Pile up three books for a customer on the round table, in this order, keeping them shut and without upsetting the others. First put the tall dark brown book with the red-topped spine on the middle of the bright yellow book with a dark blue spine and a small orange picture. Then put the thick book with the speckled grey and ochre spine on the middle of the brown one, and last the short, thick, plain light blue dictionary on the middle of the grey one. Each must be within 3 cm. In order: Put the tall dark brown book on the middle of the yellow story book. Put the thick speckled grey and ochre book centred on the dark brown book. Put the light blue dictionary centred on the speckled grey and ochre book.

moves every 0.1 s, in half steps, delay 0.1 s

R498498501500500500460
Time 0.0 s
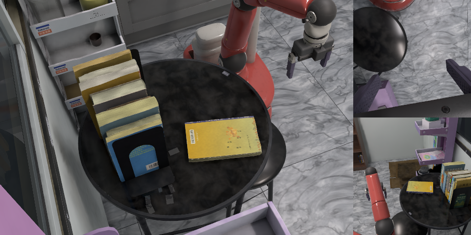C553 R584746475500600500594500535110e542722543

R478494492495494507460
R450486476487486516460
R430480466482480519460
R426478465482478522471
R427478466484478525500
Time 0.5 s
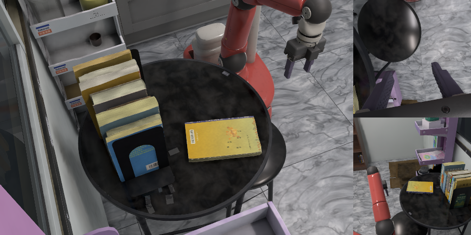C553 R573743469490599490588514545057e541721544

R427478469486478527500
R425476470487480528500
R428474473488480530500
R430472474491480530500
R432472475494480531500
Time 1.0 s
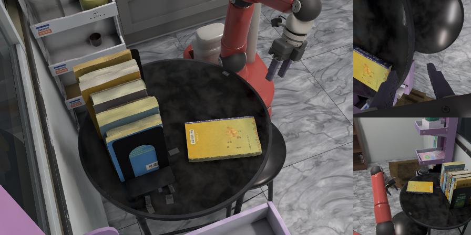C553 R554737461468591474571541558049e539721547

R431472478496480531500
R432470482499482531500
R435470483499482531500
R435470483501482533500
R436468487503484533500
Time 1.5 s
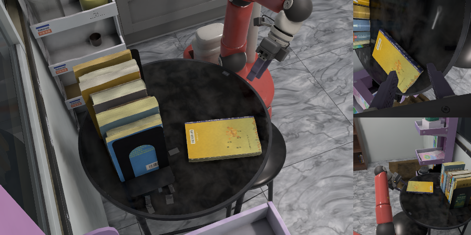C553 R537729455449579465545559567049e538721548

R437468489505486532500
R439468487506486533500
R440466489507486535500
R444466491509488534500
R444466494511488533500
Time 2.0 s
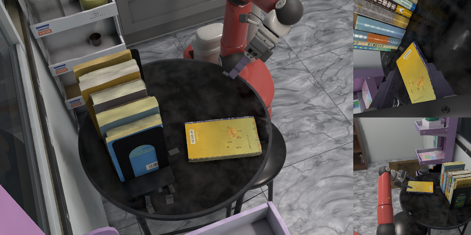C553 R521721451432562461515564575049e537721549

R444466494512490531500
R447466494512490531500
R449466494513492533500
R449466497515492534500
R452466497516492533500
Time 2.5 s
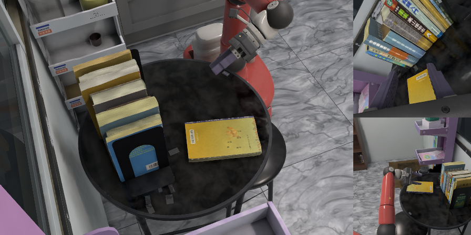C553 R507712449419544460490555583049e536720550

R453466499518494532500
R455466498518496532500
R455468498519496531500
R458468498519496531500
R459468500519498531500
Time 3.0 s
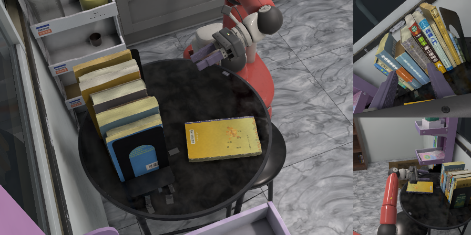C553 R494703448411525462471534589049e535720550

R460466501521500529500
R462466500521500529500
R462468500521498529500
R462468500521498529500
R473476501516500523500
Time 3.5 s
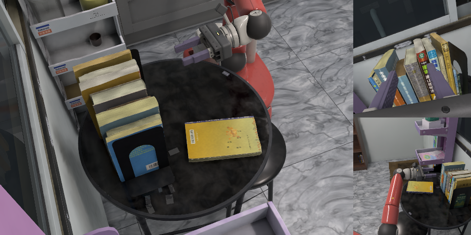C553 R484694447407507464464507593049e534720550

R488488502
hold
hold
R498500501
hold
hold
R497498502
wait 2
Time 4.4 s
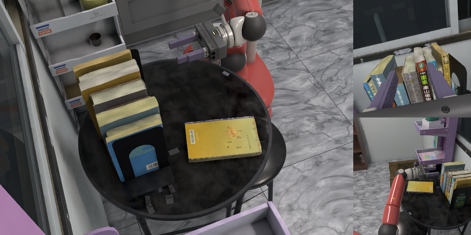C553 R482692447407502464464500593049e534720550

hold
R466504496
R434508491
R420512490
R423510490
R424510489
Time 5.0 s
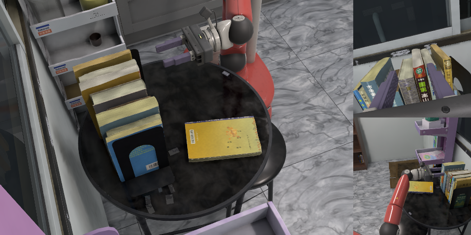C553 R471693445407502464464500593049e533721548

R423510490
R424510491
R426510490
R431510491
R443514492
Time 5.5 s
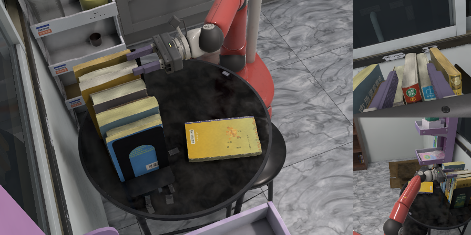C553 R450696441407502464464500593049e530722542

R463514496500500500497
R480520498
R486522496
R488520494
hold
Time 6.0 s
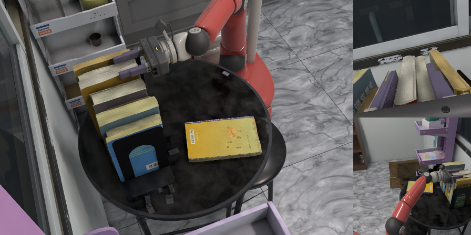C553 R443698441407501464464500593048e529722538

hold
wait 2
R489510493499500498492
R489500493499500498460
R489498493499498498460
R495500497497498500469
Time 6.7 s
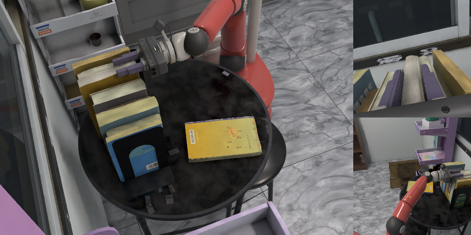C553 R441697440406502465465499594029e528723538

hold
hold
R507496502
R515492506
R533492512499500498500
R546490519
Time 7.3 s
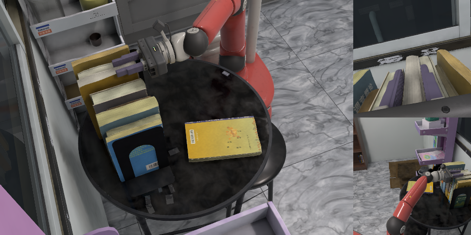C553 R442697440407502464464499593029e528722538

R553490524
R553492524
R551494523
R549494520
R537498514
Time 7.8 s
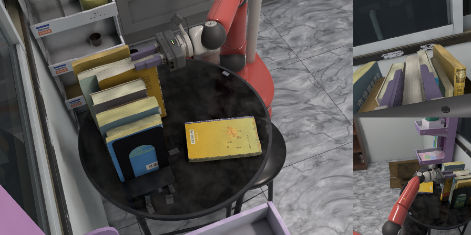C553 R455697445407503464464499593029e531721547

R523500510497500502523
R511502507498500501500
hold
hold
R498506501
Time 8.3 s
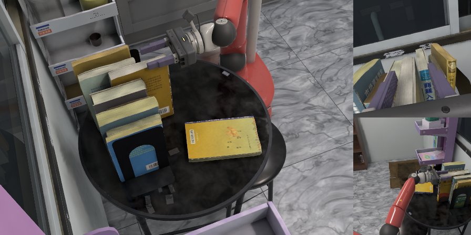C553 R461697448407501464464500593052e532720551

R500532503504500492500
R502560503506500482500
R504572502507500479500
R504574502508500478500
R504576505508500478500
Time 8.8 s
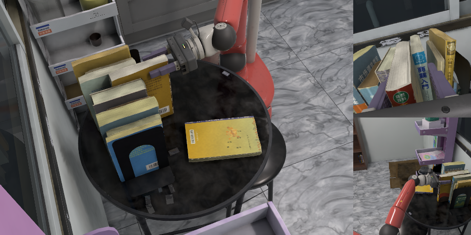C553 R462708448407512464464500593052e532720552

R504570505508500481500
R502542503506500488500
R500516503
hold
hold
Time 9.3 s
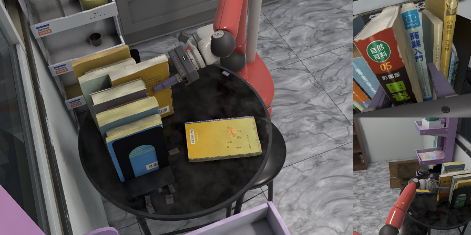C553 R463722448410526465464499593052e532720553

hold
hold
R500496500
hold
hold
R500498503
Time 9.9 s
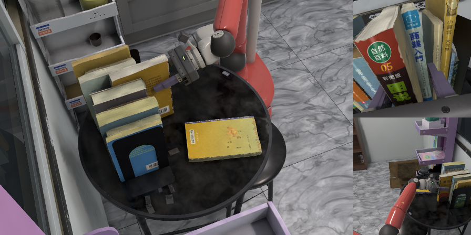C553 R463721448410526465464499593052e532720553

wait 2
R498500501500500500460
R498500501500500500460
R500500503500502500460
R500498503499500498466
R500498503500500500500
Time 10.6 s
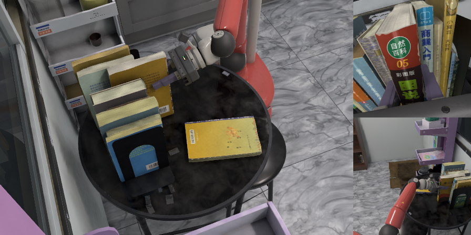C553 R463721448410526465464500593030e532720553

R498498504
hold
hold
R516484510
R538468519
R564452529
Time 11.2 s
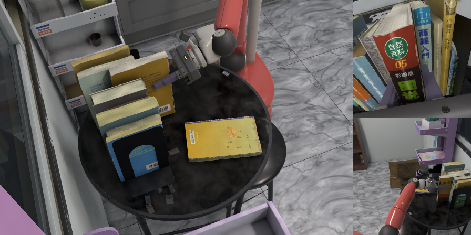C553 R465720448411527464463501593029e532720554

R580446536
R587448538
R580456533
R550472521
hold
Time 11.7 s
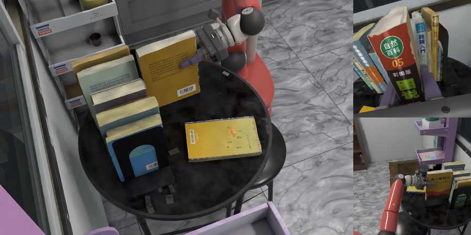C553 R486709457410527465464500593028e533720560

hold
hold
R503496500483504498500
R506500498469508494500
R509504495465510492500
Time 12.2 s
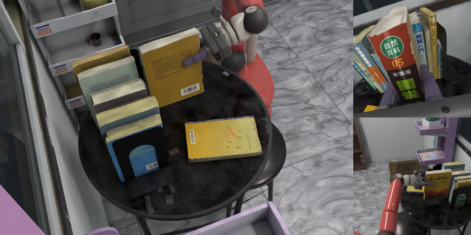C553 R487709457410527465465504594028e533720560

R509504495466510489500
R511504494466510489500
R512506493467510491500
R514510489467510491500
R514510489466510489500
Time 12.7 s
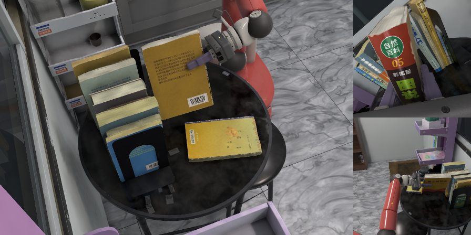C553 R490712455410528466478540589028e534720559

R516510488466510489500
R517512486466510489500
R520514484466510489500
R522516483466510489500
R522516480466512489500
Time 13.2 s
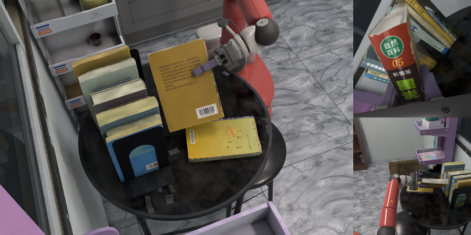C553 R495717450411529466494567574028e535720555

R524518479466512489500
R527520476466510489500
R530520474466510489500
R530522471466510489500
R530524471466510489500
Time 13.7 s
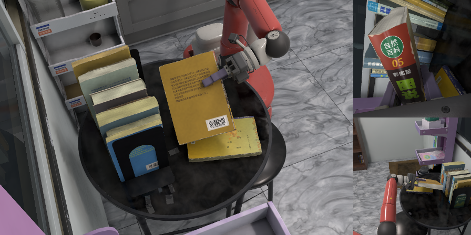C553 R502724443411531466511586550028e536721548

R533524468466512489500
R537524466466512489500
R537528463464510487500
R535528464466510489500
R534528465470510491500
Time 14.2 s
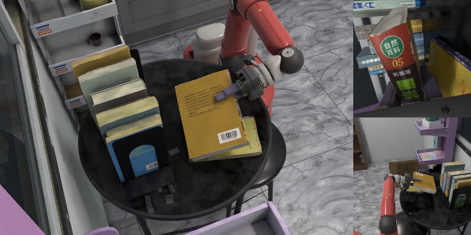C553 R512732434412532466527594519028e539722538

R532528469474508493500
R518526483483506495500
R506522495492502499500
R500512500
hold
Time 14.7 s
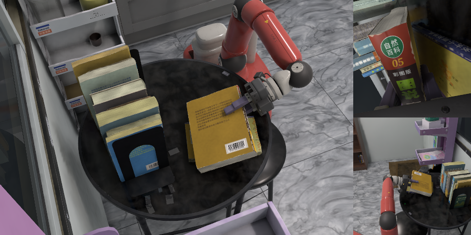C553 R518740429412533466534594504028e541724531

hold
R498500501500500487516
R498502501502500473531
R504508502503500465500
R511510501503500465512
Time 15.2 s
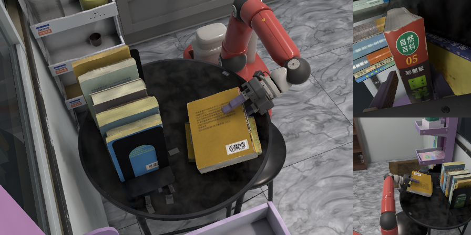C553 R518741428417544466546589504056e541724531

R521510504501500476500
R527510504501500489500
R529508505
R527504504
R527500504
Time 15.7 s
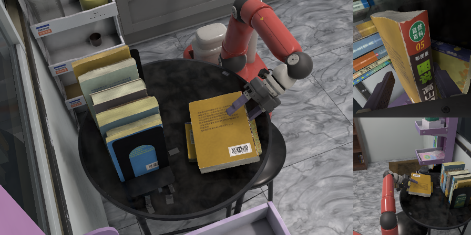C553 R524744429424557467558581506062e541725530

R525498503
R527498502
R531498504
R538496506
R538496506
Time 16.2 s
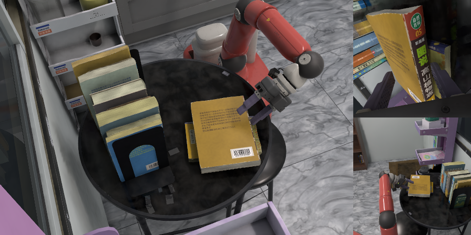C553 R532744430424556467558581505061e543725529

R524502501
R506500501
hold
hold
R494476502502498503500
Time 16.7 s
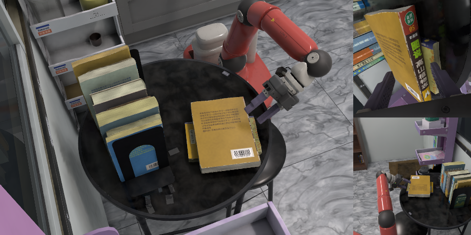C553 R536744430424557467558581506061e545726528

R488454504507494505500
R479450509514490512500
R470458511519486518500
R467464511523482520500
R466466512525482521500
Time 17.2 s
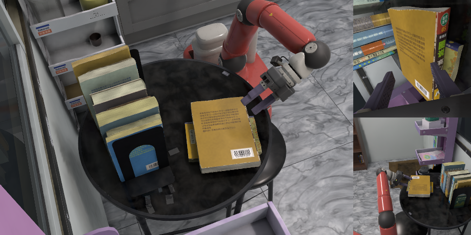C553 R532734432422552467549585520061e544726528

R463468511525484521500
R463468511525484521500
R462470510525484521500
R461470508525484521500
R458472508525486521500
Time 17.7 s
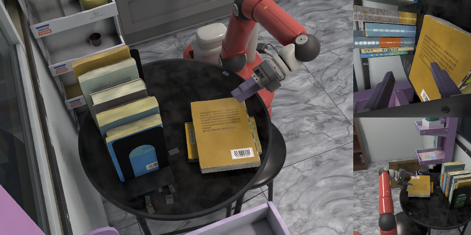C553 R522726434417544465526585546061e542724533

R456472509525488521500
R456474509526488523500
R455474508526488523500
R455476508526488520500
R454476506526488520500
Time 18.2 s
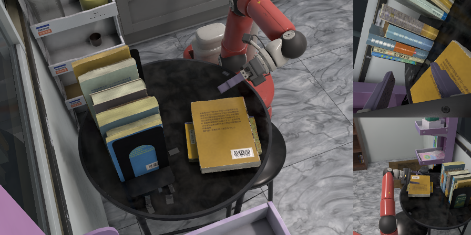C553 R511719436413535465502574567061e539723537

R451476506527490522500
R448478506527490522500
R447482504527492522500
R447482504527492522500
R447482504527492522500
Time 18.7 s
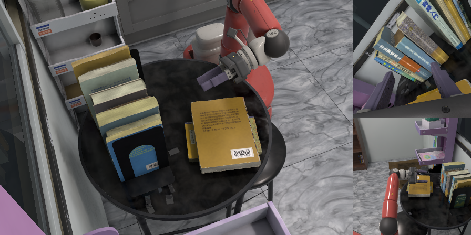C553 R497714437410526465482553583061e537722540

R445482505526492520500
R443484505527494522500
R440484502527494522500
R440486502527494522500
R438486503527496522500
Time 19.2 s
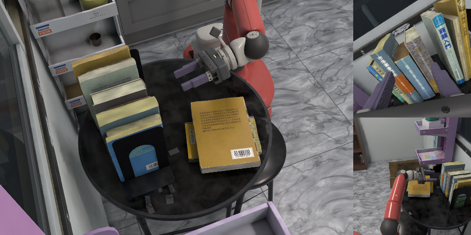C553 R482709437408517464469525592061e535721542

R439488500527496522500
R442488500526496520500
R464492500516498513500
hold
R501500502501500502500
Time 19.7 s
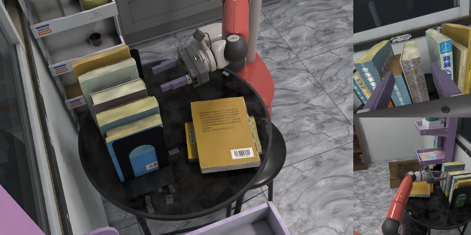C553 R469707437407509464464501593061e533721542

hold
R500498503
R494498499499498498497
R473500491
R448500483500500500500
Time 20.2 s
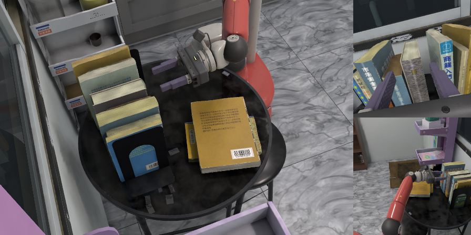C553 R469707437407509464463500593058e533721542

R434502475
R433502477
R437502479
R441500480e475510466
R449502481
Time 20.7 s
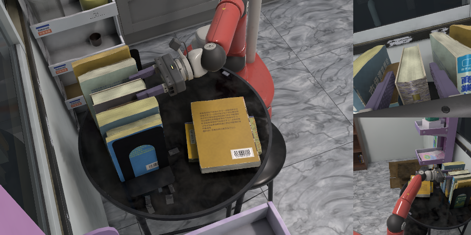C553 R452708430407509464464500593058e529724533

R457504488
R479502493
hold
hold
R501498502500500500460
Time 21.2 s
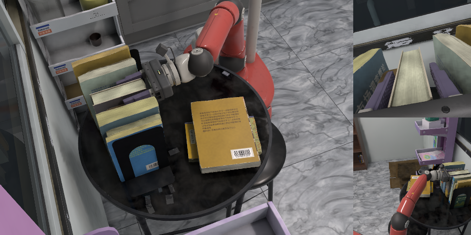C553 R445709427407509464464500593058e526725528

R500498503500500500460
R500498503500500500460
R500498503500500500460
R501498502500500500490
R501498502500500500490
R501498502500500500490
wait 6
R502498503
hold
R504498502
hold
hold
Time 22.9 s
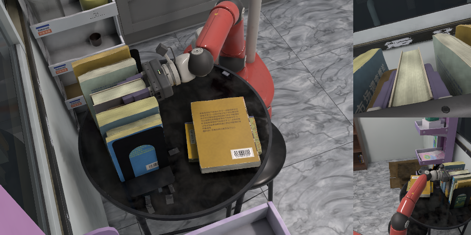C553 R445709427407509464464500593042e526725528

R517482512
R536466523
R561448535
R576436541
R584440538
R581444535
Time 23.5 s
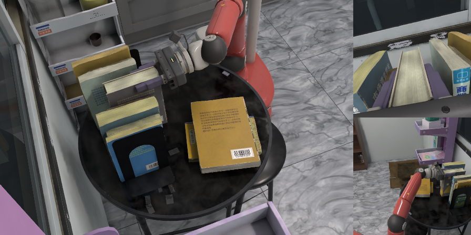C553 R456701433407511464464499593042e529723534

R583446534
R583446536
R584444538
R577448536
R547466521
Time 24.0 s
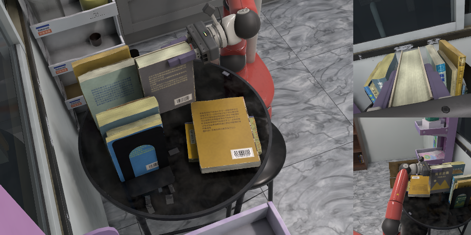C553 R479689442407511464464499593042e534722541

R516482508
hold
hold
hold
R500494503498500504500
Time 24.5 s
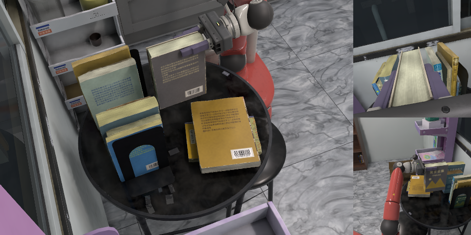C553 R485685445407510464464500593042e535721542

R504498502490504500500
R511502501476508496500
R523508497469512494500
R532512492467514493500
R542518485464516493500
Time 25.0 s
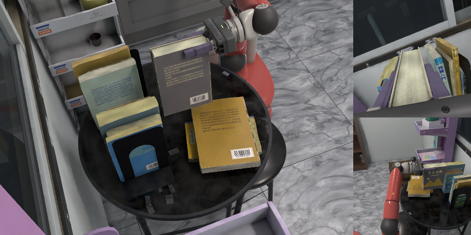C553 R488687444405508469471517594042e535722540

R550522476464516493500
R559528465464514493500
R569532458463512496500
R574534454465512497500
R575534450466512496500
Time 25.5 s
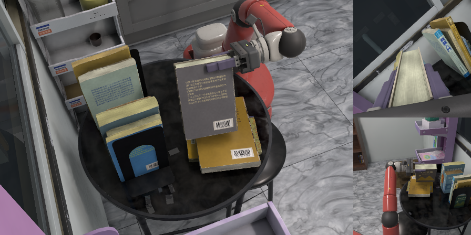C553 R504695435402507479485548587042e540726526

R559538465465510497500
R533544494462506497500
R509542524460502498500
R499544534459502497500
R496550534459500497500
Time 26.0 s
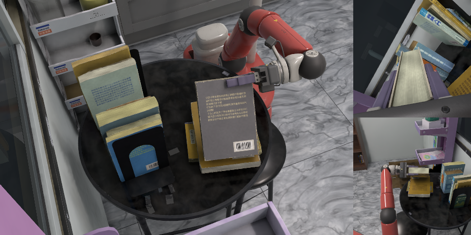C553 R515708432402505483492573568042e545729520

R495552532459500497500
R495554532459500497500
R496558531459502497500
R496544524470502498500
R497520512487500500500
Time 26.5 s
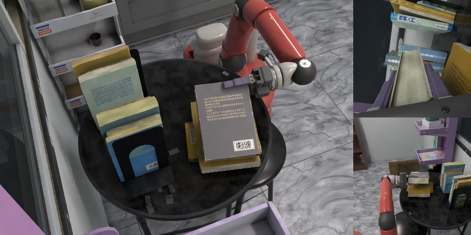C553 R515723440402503481496593536042e542724532

hold
hold
R498498501
R498500501504500499514
R499500498513500500500
R498510501520500502520
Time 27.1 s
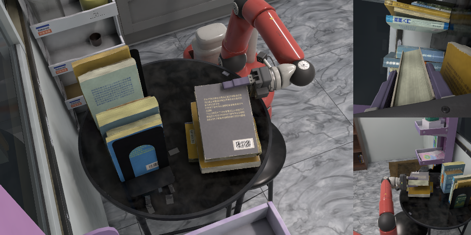C553 R514725441402503481496594535054e542724534

R498522504522500503500
R497532510518502501500
R497542512510502500500
R497536518
R497518525
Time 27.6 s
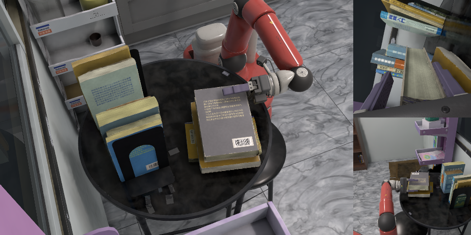C553 R514733442402504482495588548067e542724534

R496502531
R496496531
R496496534
R495498542
R496502537
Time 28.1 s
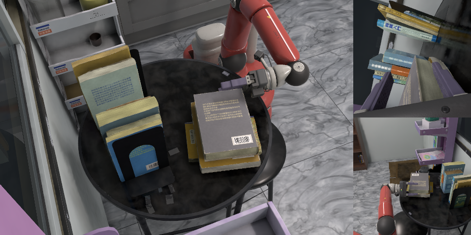C553 R513734451402504482495588548066e540722541

R497500518
hold
hold
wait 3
R496500501
hold
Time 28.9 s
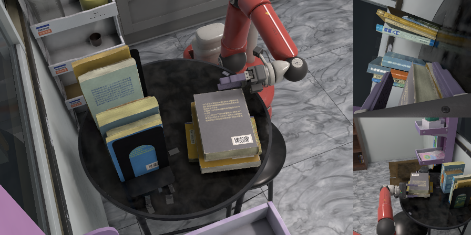C553 R513734454402504482495588548066e539721545

R496498501
hold
hold
R491472492516496498500
R485448484532492498500
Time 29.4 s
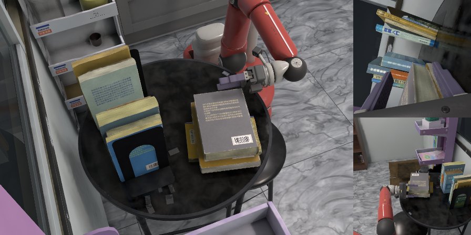C553 R513734454402505482495587549066e539721545

R477442480536490497500
R474450477537490496500
R471458477537488499500
R470466475537488499489
R463476473537488499500
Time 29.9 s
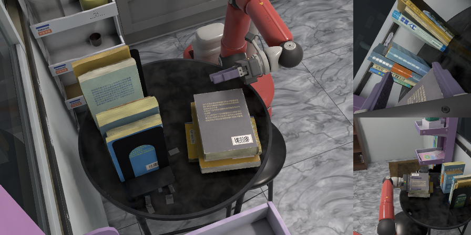C553 R507721448404513477492568573066e538721545

R459486471536486500500
R455494472536486500500
R452502472536486500500
R448510467536486500500
R444518468534484501500
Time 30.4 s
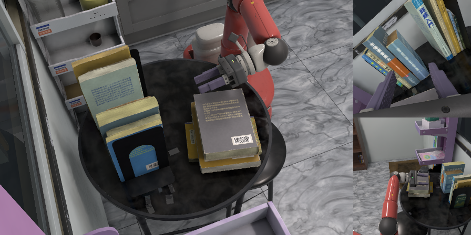C553 R495719439407524471481536591055e537722541

R441528465534484501500
R439534465534484501500
R434544463534484501500
R437546466532484502500
R460530478521488501500
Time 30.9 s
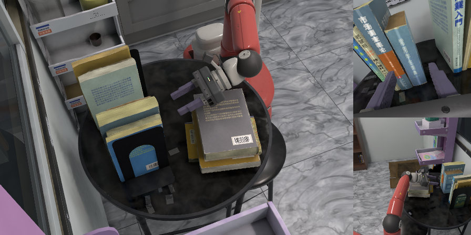C553 R479728429411532467467506594055e534723535

hold
R500498503
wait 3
R501498502
hold
R501498502
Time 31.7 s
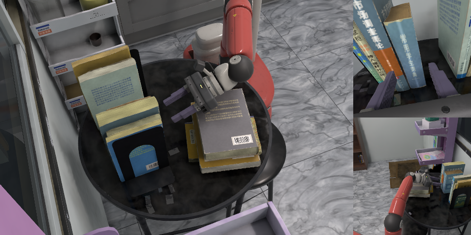C553 R476730427412534466463500593055e533723533

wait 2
R475502492
R453504483
R448504483e480510475
R459498487e481508479
R462496487
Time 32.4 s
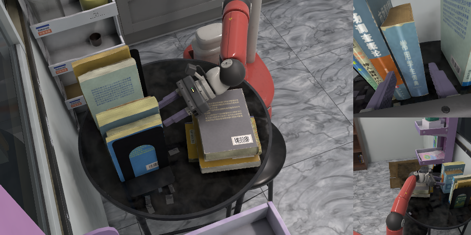C553 R469731424413534466464500593055e531725529

R466498489
R484500500
R502500512500502500497
R505498519
R497498522
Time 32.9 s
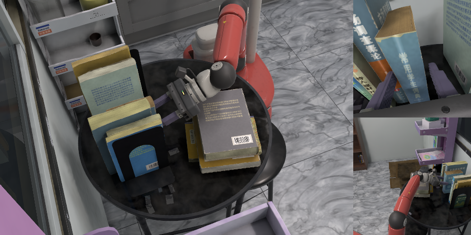C553 R463731423412534466464500593054e529726527

R492498525
R489498522
R480500511
R469500496
R455500485
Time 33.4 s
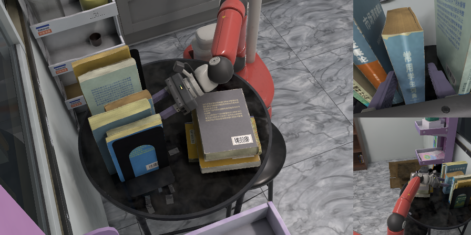C553 R462731427412534466464500593052e529724531

R448498480
R458498485
R477498493
R490498500
hold
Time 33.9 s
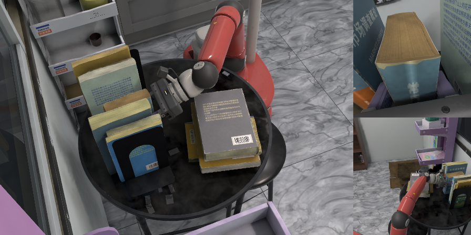C553 R451731423412535466464500593052e526726525

hold
R498498501500500500490
R498498501500500500490
R500498503500500500490
R501498504500500500490
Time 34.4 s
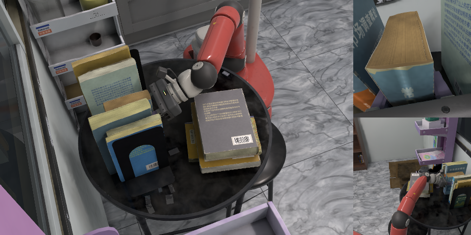C553 R450731423413535466464500593045e526727525

R500498503500500500490
R501498502501500502490
hold
hold
hold
R513480513
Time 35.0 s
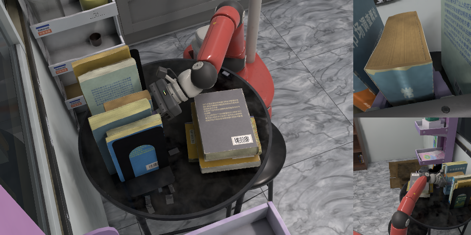C553 R450731423413535466463500593045e526727525

R527460522
R549438530498500501490
R566428532498500501490
R573426531498500501490
R572430530
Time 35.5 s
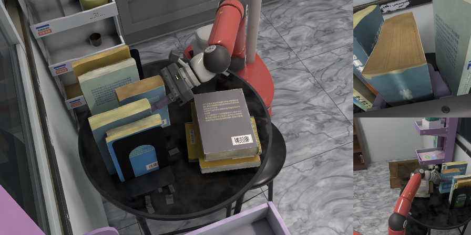C553 R462720429413536466464499593044e529725530

R571432531
R571432531
R571430531
R568436528
R542458518
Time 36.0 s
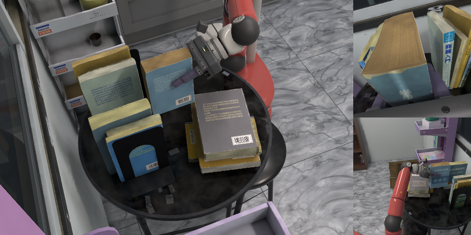C553 R480703437413536466464500593044e533723533

R513482507
R498494501
hold
R501494502497500502500
R509496498483504498500
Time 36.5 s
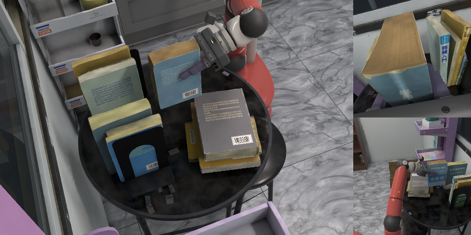C553 R484700438413535466464500593044e534724533

R519498495471510492500
R525502493467510491500
R525502493466510489500
R522502495466510489500
R523502494466510489500
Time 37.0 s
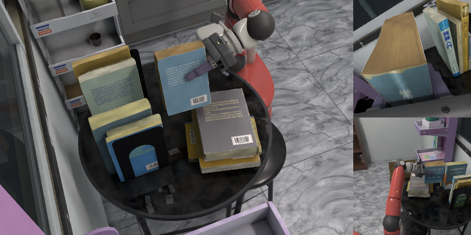C553 R489701436413534464473528592044e535723533

R523504494467510488500
R523506494467510488500
R525508493466510489500
R525510493466510489500
R523510494467510488500
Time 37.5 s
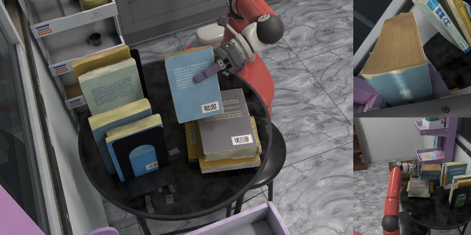C553 R495704434414534462485555582043e537723534

R522510493467510488500
R522512493466510486500
R525514493466510486500
R525514493467510488500
R522514493467510488500
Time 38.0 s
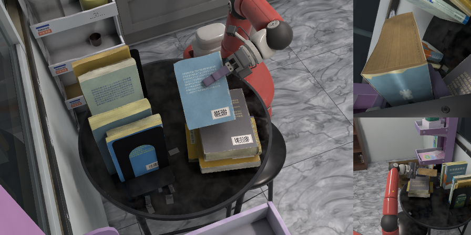C553 R502708432415533460503580560044e538723534

R522518493466510486500
R524518491466510486500
R524518491466510486500
R524520491466510486500
R525520493466510486500
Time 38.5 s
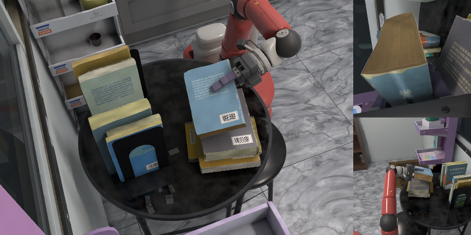C553 R509714429415533458520593532044e539724534

R524522491466510486500
R524522491469510486500
R519524492474508490500
R510524497485504494500
R503524500493500498500
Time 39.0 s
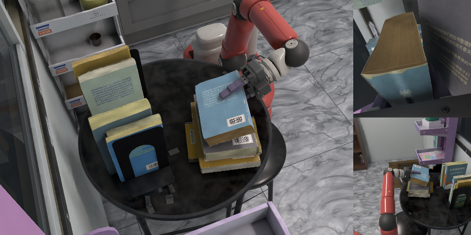C553 R515722426416532457533594505044e541724533

R500512503
hold
hold
R496500501502502486516
R496502501502502473530
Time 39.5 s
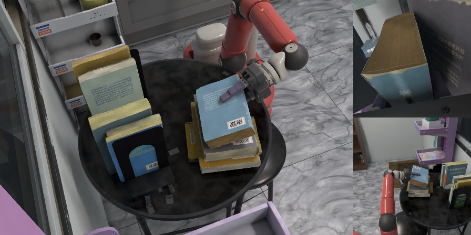C553 R515725426416533456535594504044e541723534

R503504500504500466500
R510500503504498463512
R521498504503500475500
R529498505501500489500
R534498504
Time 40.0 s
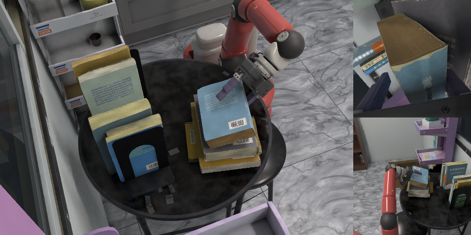C553 R518725426427554458557582506076e540725531

R529496505
R528496506
R528496506
R528498506
R529498505
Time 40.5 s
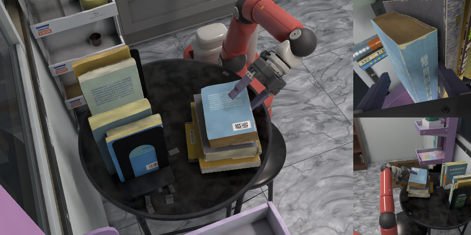C553 R526725427428555458558581506076e542725530

R535498505
R541496506
R546490512
R546484519502500499514
R550474527
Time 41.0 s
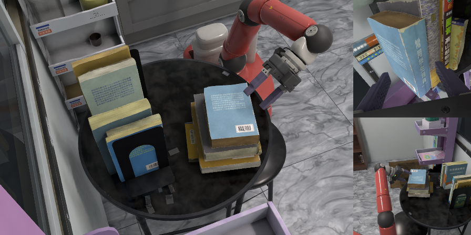C553 R537724430428555458558581506078e546726528

R552470533
R556464538
R550464537
R530476525
hold
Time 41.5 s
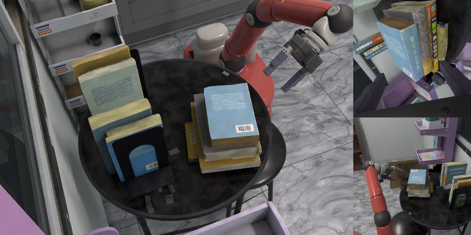C553 R551716439428555458558581507090e552728526

hold
R497500500
hold
hold
hold
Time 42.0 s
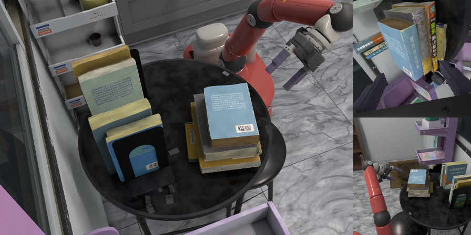C553 R552715439428555458558581507090e553728526

hold
hold
hold
hold
hold
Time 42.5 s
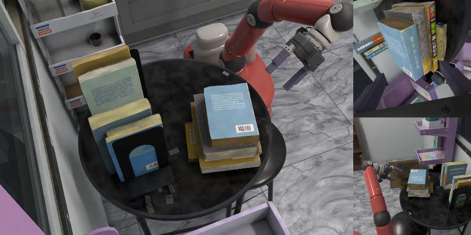C553 R552715439428555458558581507090e553728526

hold
hold
hold
hold
hold
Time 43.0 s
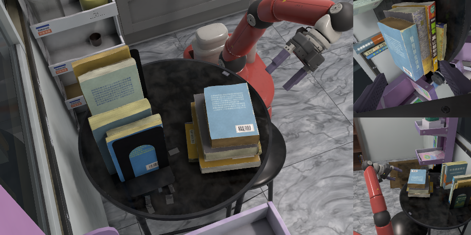C553 R552715439428555458558581507090e553728526

done
